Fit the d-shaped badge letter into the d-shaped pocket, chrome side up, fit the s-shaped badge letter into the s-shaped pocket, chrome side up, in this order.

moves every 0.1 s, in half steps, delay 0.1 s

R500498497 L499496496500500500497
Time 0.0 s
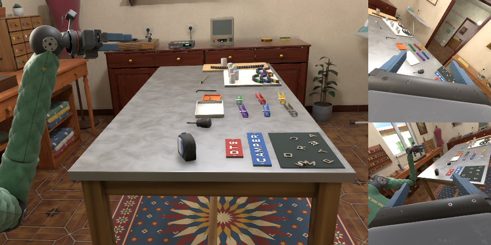C521 R574539348443507582582513556110e574640243 L457529503585511551551470420110e367636446

L510502494498498501500
L528512486495496507491
L553526478489494512500
L573538468485492516494
L585544464483490520500
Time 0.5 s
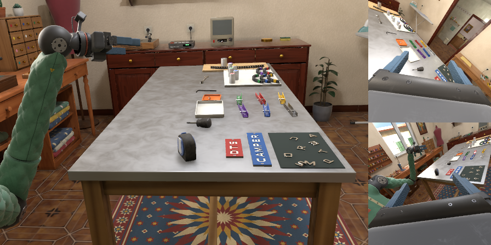C521 R575539348443507582582513556110e574640243 L467535500582521553557468424095e366633449

L588544464483490520494
R497496497 L588544464483490520500
L588546461481490521493
L586544462481490521500
L586544462481488521494e539428551
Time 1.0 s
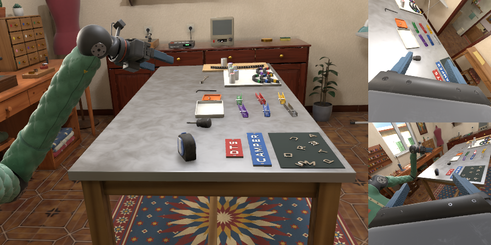C521 R574539348443507582582513556110e574640243 L491547491571544555570469436082e367615461

L582540463484490519500e539422548
L573536466485492516500e535422544
L566536469485492516494e558454534
L570536468485492516500e602496523
R500498497 L581540465483492517494e629520515
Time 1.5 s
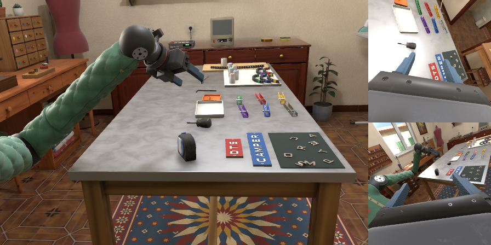C521 R574539348443507582582513556110e574640243 L511559483557562554580472447070e382601470

L584542462482492519500e627510512
L588542458483490520494e611474518
L585538458483490520500e591446522
L584540459482490519494e588440519
L588544458480490520500e594444514
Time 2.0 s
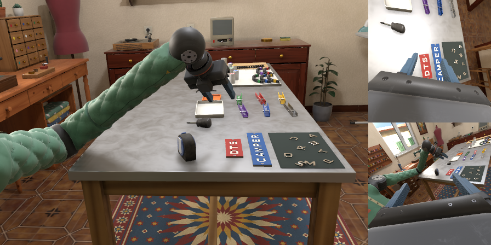C521 R574539348443507582582513556110e574640243 L530569475542577548588479458052e406595475

L503502500500500500500
L506500498
L506500495
hold
hold
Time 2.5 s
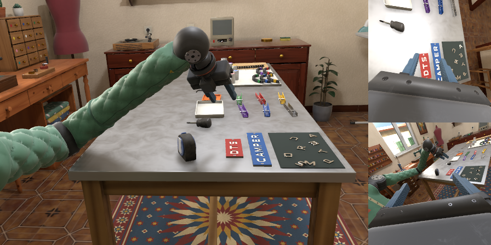C521 R574539348443507582582513556110e574640243 L530569475541577549588479458052e406595475

L500498497500500500500e498496501
Le493488504
R499496498 L497492500e485476507
Le485474507
R492494499
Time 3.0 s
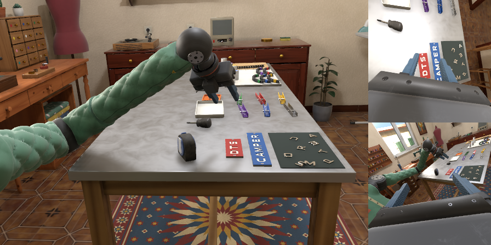C521 R575539348443507582582513556110e574640243 L531569475541577549588479458052e404591476

hold
hold
R502498496
R500498494 L502496496
Le494480505
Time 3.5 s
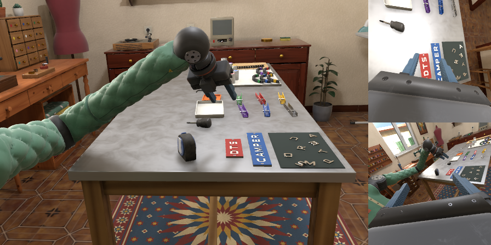C521 R574539348443507582582513556110e575640243 L530569475541577549588479458052e403590476

Le482458510
Le482454510
Le484456509
R500498497 Le485458507
Le487460506
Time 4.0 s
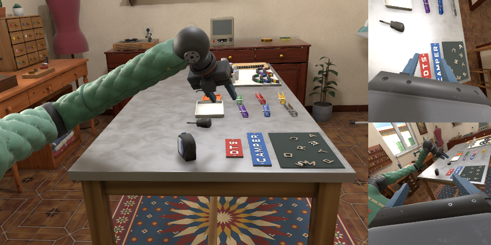C521 R574539348443507582582513556110e574640243 L530569475541577549589479458052e397578479

Le491462505
Le488462505
Le493462504
Le490464504
Le494464502
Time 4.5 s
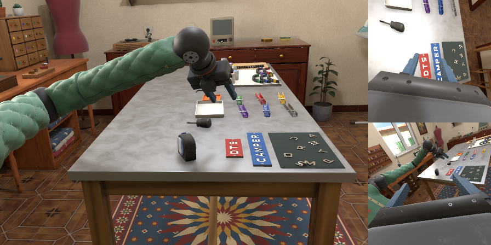C521 R574539348443507582582513556110e575640243 L530569475541577549588479458052e392567480

Le494466502
Le498468501
Le498470501
Le498470501
Le498470501
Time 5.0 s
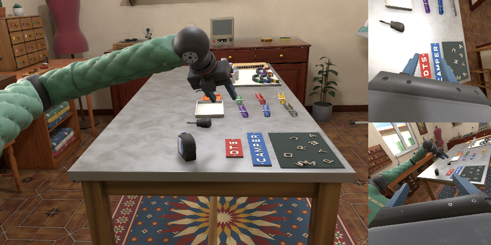C521 R574539348443507582582513556110e575641243 L530569475541577549588479458052e389557480

Re497498503 Le500466500
Re497500503 L497496497e499468498
Le502472499
Le502470499
hold
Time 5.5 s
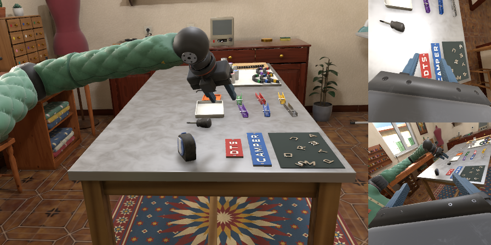C521 R574539348443507582582513556110e575640243 L530569475541577549588479458052e387549480

Le506490500
hold
hold
hold
hold
L518506490495498504497
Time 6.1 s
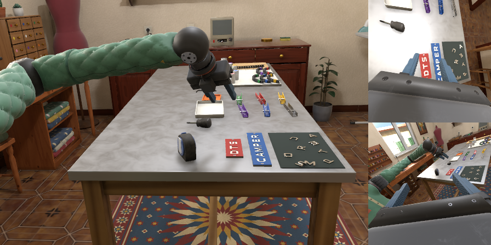C521 R574539348443507582582513556110e575640243 L530569475541577549588479458052e386547479

L538518480492496509500
L566532469488492513500
L581540462483490517493e626498505
R500498497 L590544457481490521500e642498499
L587544457483490520496e638500492
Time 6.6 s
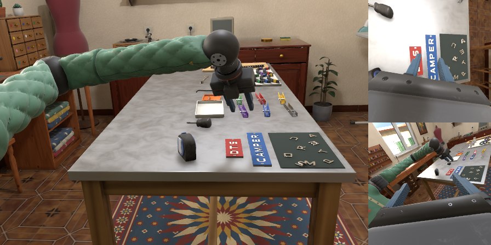C521 R575539348443507582582513556110e574640243 L547578468527587541593486466042e411546481

L587544457482490519500e636508486
L587542457482490519496e633512480
R497496497 L585550458482490519500e631512474
L577556460484490519500e620520470
L550544475491494511500
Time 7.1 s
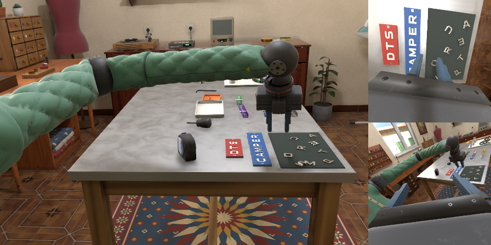C521 R575539348443507582582513556110e575640243 L569592458508596528597499477034e442548476

L525532486495498504500
L505512496
L497502497500500500500
hold
hold
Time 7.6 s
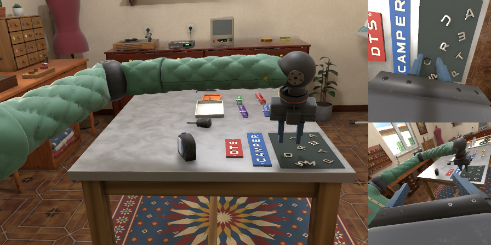C521 R574539347443507582582513556110e575640243 L572596456506597526597500478034e447550474

L500496500
R499496498 L499496498
L497494497
L497492497
hold
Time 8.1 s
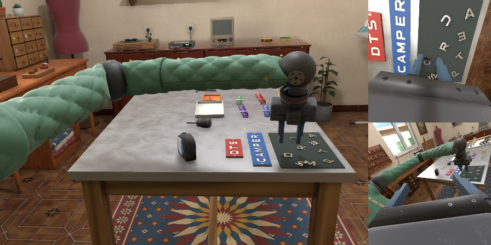C521 R575539348443507582582513556110e575640243 L572596456506597526598500478034e447550474

hold
hold
L497510497
L496524498
L496532498
L497530497
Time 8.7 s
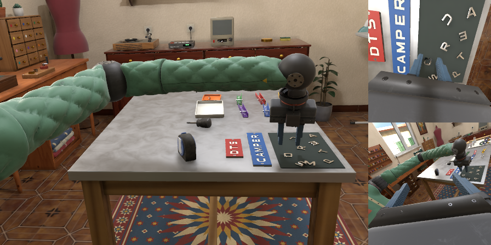C521 R575539348443507582582513556110e575640243 L572599457506596526598500478034e446552475

L497524497
L499516498
L499508498499500498500
L500504497
L499500498
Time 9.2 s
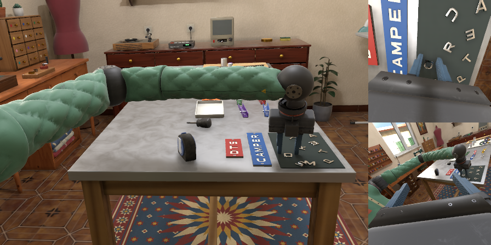C521 R575539348443507582582513556110e575640243 L572605456506597525597500478034e446554475

hold
hold
R499498498 L499498498500502500500
L499496498
hold
hold
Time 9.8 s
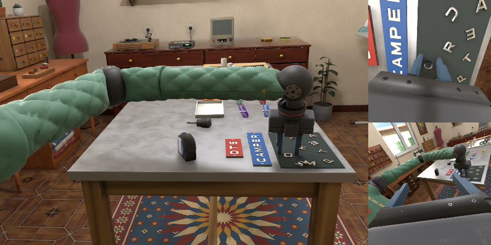C521 R575539348443507582582513556110e575640243 L572605456506597525597500477034e446554475

hold
L499494498
hold
hold
L499496498500500500483
hold
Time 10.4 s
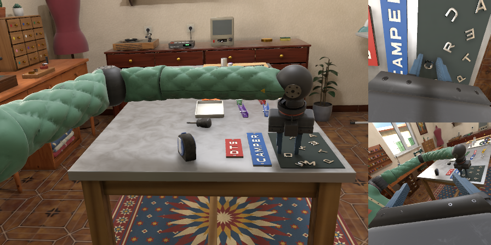C521 R575539348443507582582513556110e575640243 L572604457506597525597500477034e446554475

hold
hold
L500498497500500500493
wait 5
L499498496
hold
hold
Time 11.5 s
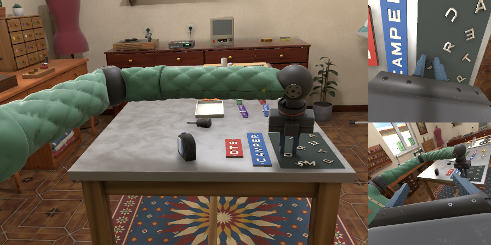C521 R575539348443507582582513556110e575640243 L572604456506597525597500477021e446554475

hold
L499498498500500500510
L499498498500500500507
hold
hold
hold
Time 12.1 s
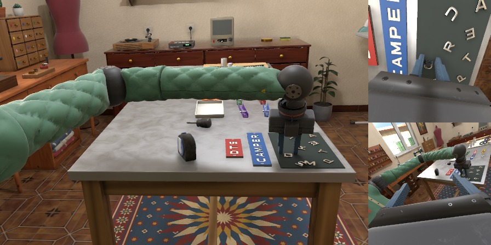C521 R575539348443507582582513556110e575640243 L572605456506597525597500477028e446554475

L499498498
hold
hold
hold
hold
L499496498
hold
L499496498500500500489
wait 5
L500480497500500500493
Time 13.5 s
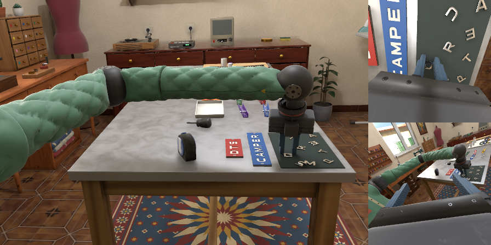C521 R575539348443507582582513556110e575640243 L572605456506597525597500477021e446554475

L497466497500502500504
L494458500500514500500
L489464502500528500500
L487476503500536500500
L487490503500538500500e481500506
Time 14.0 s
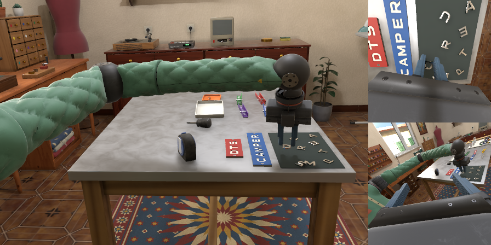C521 R574539348443507582582513556110e575640243 L570597457510597523592500461021e442551476

L487496503500538500500e481502506
Re497502503 L486496502502538499500e480502504
L484498503502540499500
L484496503500540500500
L487494503500540500500
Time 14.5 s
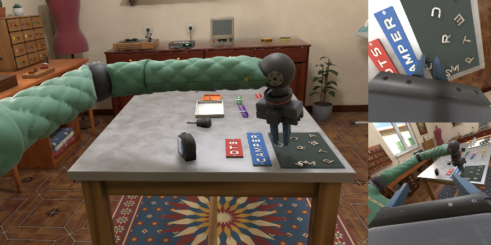C521 R575539348443507582582513556110e575640243 L567597458518597519572500431021e434551478

L486498502500538500500
L484498500500538500500
L484496500500538500500
L486496502500540500500
L486494502500538500500
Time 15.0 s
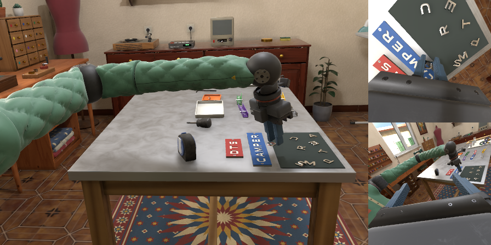C521 R574539348443507582582513556110e575640243 L563597459523597512544500410021e427553479

L484496500500538500500
L483496502500540500500
L483496502500540500500e490504501
L484496500500538500500e493502501
L484496500500538500500e490506501
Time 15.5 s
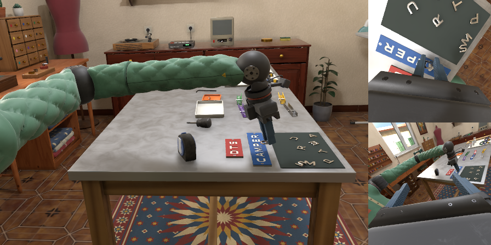C521 R574539348443507582582513556110e574640243 L559597460526597503510500401021e421553480

L483498499500538500500e494510502
L483496502500538500500e494510502
L483494502500540500500e496506501
L483494502500540500500
L483496502500538500500
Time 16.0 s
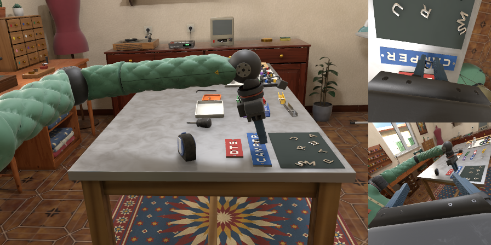C521 R574539348443507582582513556110e575640243 L555597461525597494474500403021e416554481

L482498500500538500500
L482496500500538500500
L482496500500538500500
L482496500498540501500
L483496502500540500500
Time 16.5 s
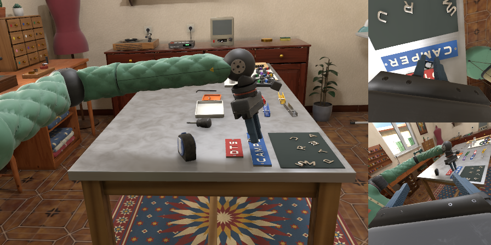C521 R574539348443507582582513556110e574640243 L550597462521597485443500418021e413556481

L481496503500540500500
L480496501500538500500
Re500502503 L482496500500538500500e508500501
L482496500501538502500
L481494503501538502500
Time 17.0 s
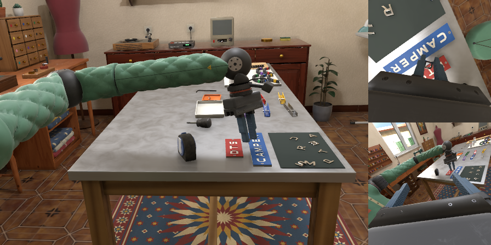C521 R574539348443507582582513556110e575640242 L545597463515597479418500443021e411556481

L481496503500538500500
L480496501500540500500
L479496503500540500500
L480496504500538500500
L480496504500538500500
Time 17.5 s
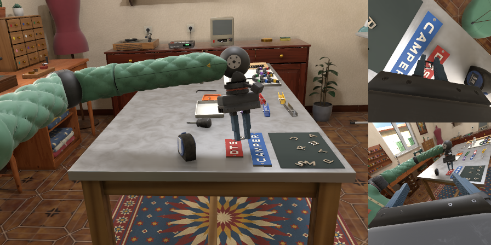C521 R574539348443507582582513556110e575640242 L540597464507597475403500475021e411557481

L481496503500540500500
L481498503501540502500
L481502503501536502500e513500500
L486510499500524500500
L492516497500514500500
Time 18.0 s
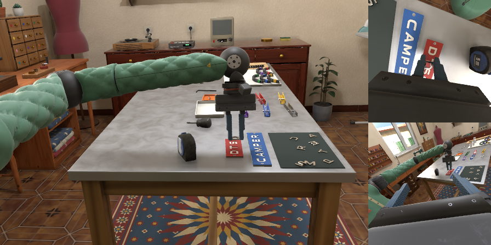C521 R575539348443507582582513556110e575640242 L536598465498597474400500507021e411557481

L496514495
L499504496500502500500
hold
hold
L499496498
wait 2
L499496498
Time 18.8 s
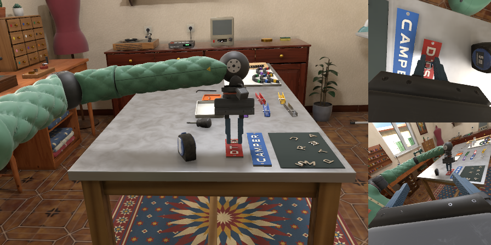C521 R574539348443507582582513556110e575640242 L535600465498597474400500510021e411557481

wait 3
L498498486
L496500474
L494504463500502500500
L493506458
L495508467500502500500
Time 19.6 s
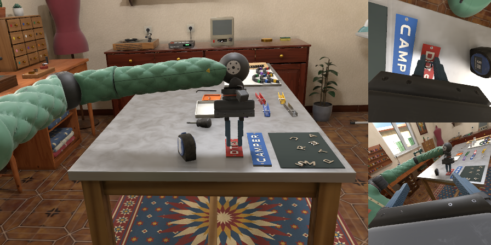C521 R574539348443507582582513556110e575640242 L535601460497597474401500510021e410558481

L500508484
L500506494
L500504497
L499502498
L499502498
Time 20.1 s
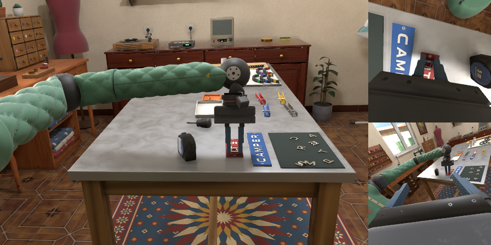C521 R574539348443507582582513556110e575640242 L535604457497597474401500511021e410559481

hold
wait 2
L500498497500500500510
L500498497500500500509
hold
hold
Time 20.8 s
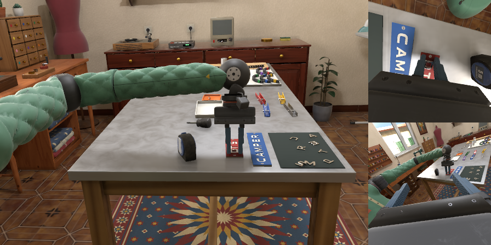C521 R574539348443507582582513556110e575640242 L535604457497597474401500511031e410559481

L497498497
hold
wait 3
L500482497
L502468496500498500500
L515458490500486500500
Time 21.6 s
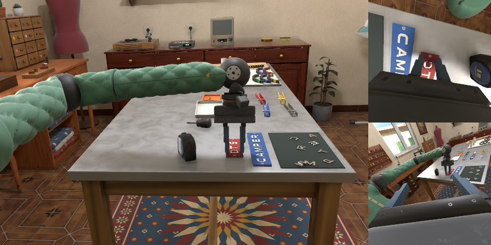C521 R574539348443507582582513556110e575640242 L535601457497597474401500510030e410558481

L530462482499474498500e528488499
L541472477497466500500
L543486476496464498503
L544492478496462498500
L544494478496460498500
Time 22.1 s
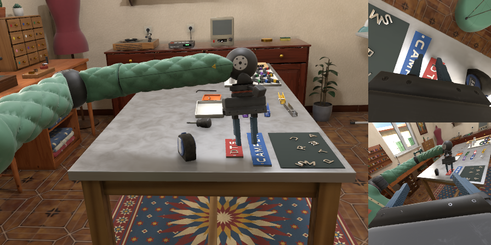C521 R575539348443507582582513556110e575640243 L544596452506596472402500482033e416557481

L544494478496462498500
L544494478496462498500
L544494478497462500500
L544494478499462498500
L544492478497462497500
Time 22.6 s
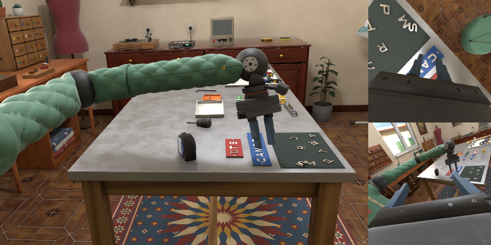C521 R575539348443507582582513556110e575640243 L556595447516595473414500449033e423557480

L541492477496462495500e533498495
L541494477497462497500
L543494479499462496503
L543494479499462496500
L541492480497464497500
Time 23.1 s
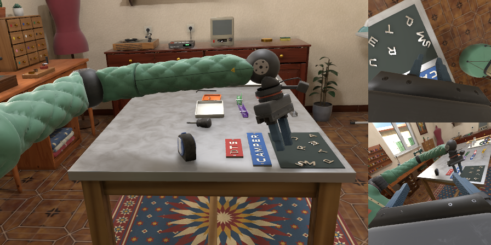C521 R575539348443507582582513556110e575640243 L568594442527594478436500423036e429556479

L543492479497462497500
L540494482499464496500
L531500484499472496500
L518504490499484498500
hold
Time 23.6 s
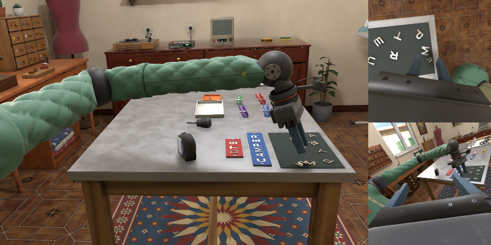C521 R575539348443507582582513556110e575640243 L577595438534593484459500409036e435555478

hold
L499496498502500499500
hold
hold
L499510496
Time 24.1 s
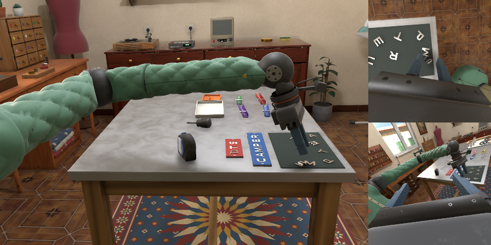C521 R574539348443507582582513556110e575640243 L577595438535593485460500408036e436556478

L499524496
L499532498
L499530498e509512498
L499522498
L500514497
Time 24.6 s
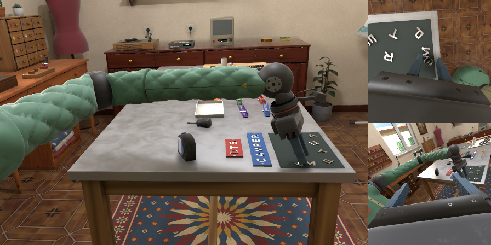C521 R575539348443507582582513556110e575640243 L577602438535593485460500408036e435558478

L499510498
L499504498
hold
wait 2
L500496497500500500483
hold
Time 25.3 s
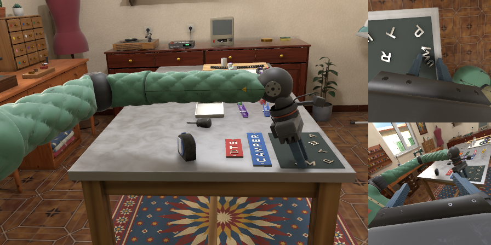C521 R574539348443507582582513556110e575640243 L577604438535593485460500408036e435559478

hold
hold
hold
L497496497500500500493
L497496497500500500504
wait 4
L500484497
L496468501500502500500
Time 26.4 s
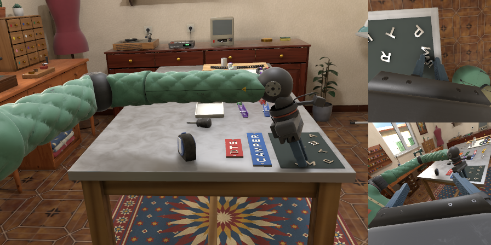C521 R575539348443507582582513556110e575640243 L577604438535593485460500408024e435558478

L477460520501510502500
L456462544503520503500
L439474561504526505500
L431488570504530505500
L431496570504530505500e456500507
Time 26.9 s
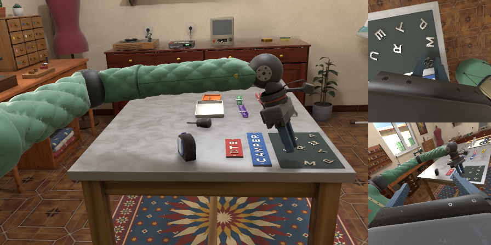C521 R574539348443507582582513556110e575640242 L567596448530594482447501416024e424557480

L430496571504530505500e457498505
L428494570505530506500e459500504
L427498571505530506500e463504503
L431496570504530505500e467502502
L430496571504530505500e464500502
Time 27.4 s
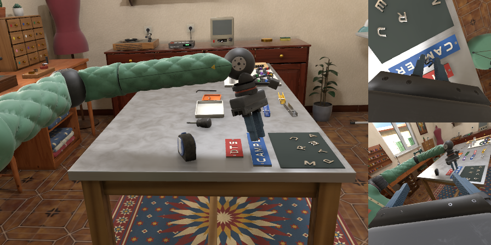C521 R574539348443507582582513556110e575640242 L549596468521595478425501433024e410556481

L430498569504530505500
L433502566504528505500
L456510544504520505500
L480518517503510503500
L496512501
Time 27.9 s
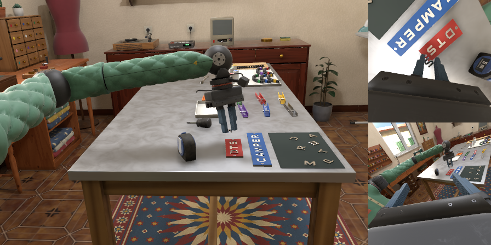C521 R574539348443507582582513556110e575640242 L534598483512597477412500452024e401556481

L499502498
hold
hold
hold
L500496497
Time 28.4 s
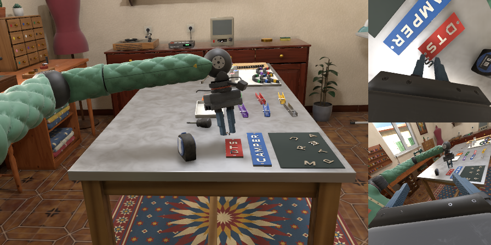C521 R574539348443507582582513556110e575640242 L533600483512597477412500452024e401556481

L502496496
hold
hold
hold
L504498486
L512502474
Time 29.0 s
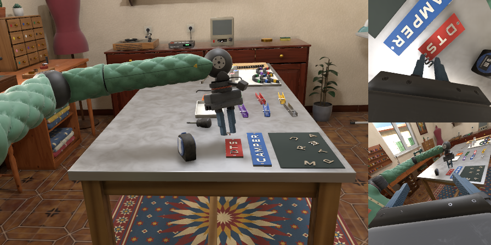C521 R574539348443507582582513556110e575640242 L534600482512597477412500452024e402557481

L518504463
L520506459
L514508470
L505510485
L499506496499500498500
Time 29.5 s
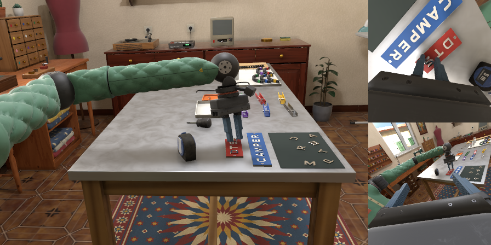C521 R575539348443507582582513556110e575640242 L538603475512597477412500452024e405558481

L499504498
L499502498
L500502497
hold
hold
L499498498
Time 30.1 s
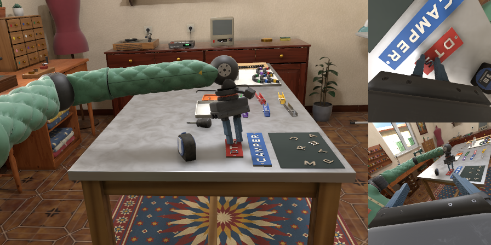C521 R575539348443507582582513556110e575640242 L538604475513596477412500453024e404558481

hold
hold
L500496500
L498496501
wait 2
L500496497
L500496497500500500500
hold
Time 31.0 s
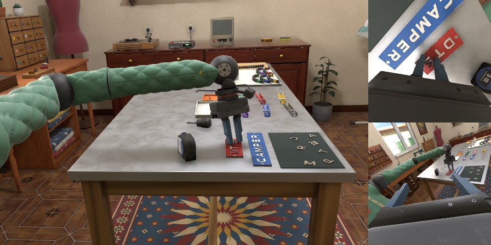C521 R574539348443507582582513556110e575640242 L538604475512596476412500452024e404558481

hold
L499496498500500500510
L499496498500500500509
hold
hold
hold
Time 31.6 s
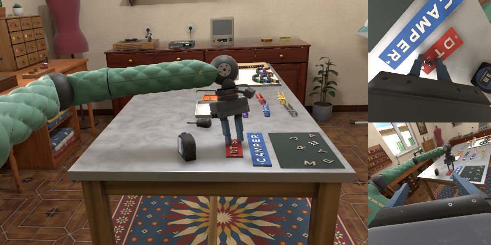C521 R574539348443507582582513556110e575640242 L538604476512596476412499452033e404558481

hold
hold
hold
L497496497503500500500
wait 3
L500486500
L498472501500502500504
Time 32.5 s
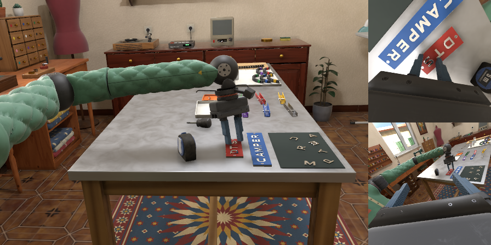C521 R574539348443507582582513556110e575640242 L537603476512597477412500452033e404558481

L494448508496502498500
L487430519490500495513
L479424531485500492500
L476424542482500489509
L473430545480500489500
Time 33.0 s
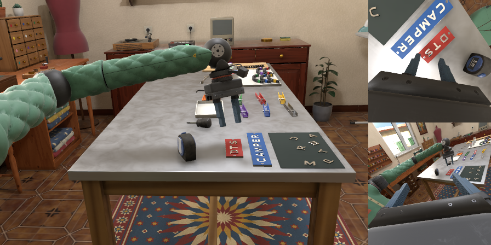C521 R574539348443507582582513556110e575640242 L534587482517593468412500453055e400556481

L474432543480500489505
L479444534482500492500e498494501
L484456524488500495500e504494499
L491476511495500497500e508500501
L497490503e510502499
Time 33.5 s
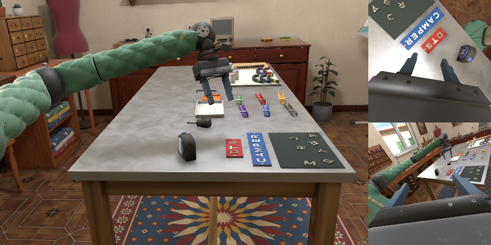C521 R574539348443507582582513556110e575640242 L529575491523587456412500453060e397554481

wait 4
L499496498
hold
hold
L499496496
hold
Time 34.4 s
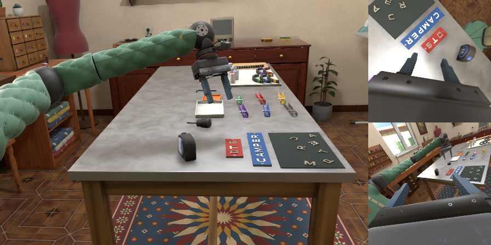C521 R574539348443507582582513556110e575640242 L529575491523587456412500453060e397554481

hold
hold
hold
hold
hold
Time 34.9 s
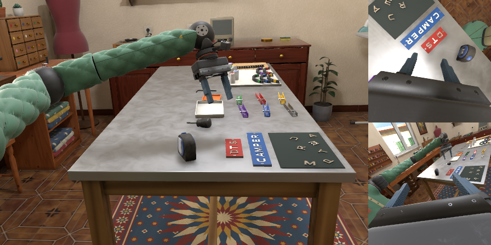C521 R574539348443507582582513556110e575640242 L529575491523587456412500453060e397554481

done
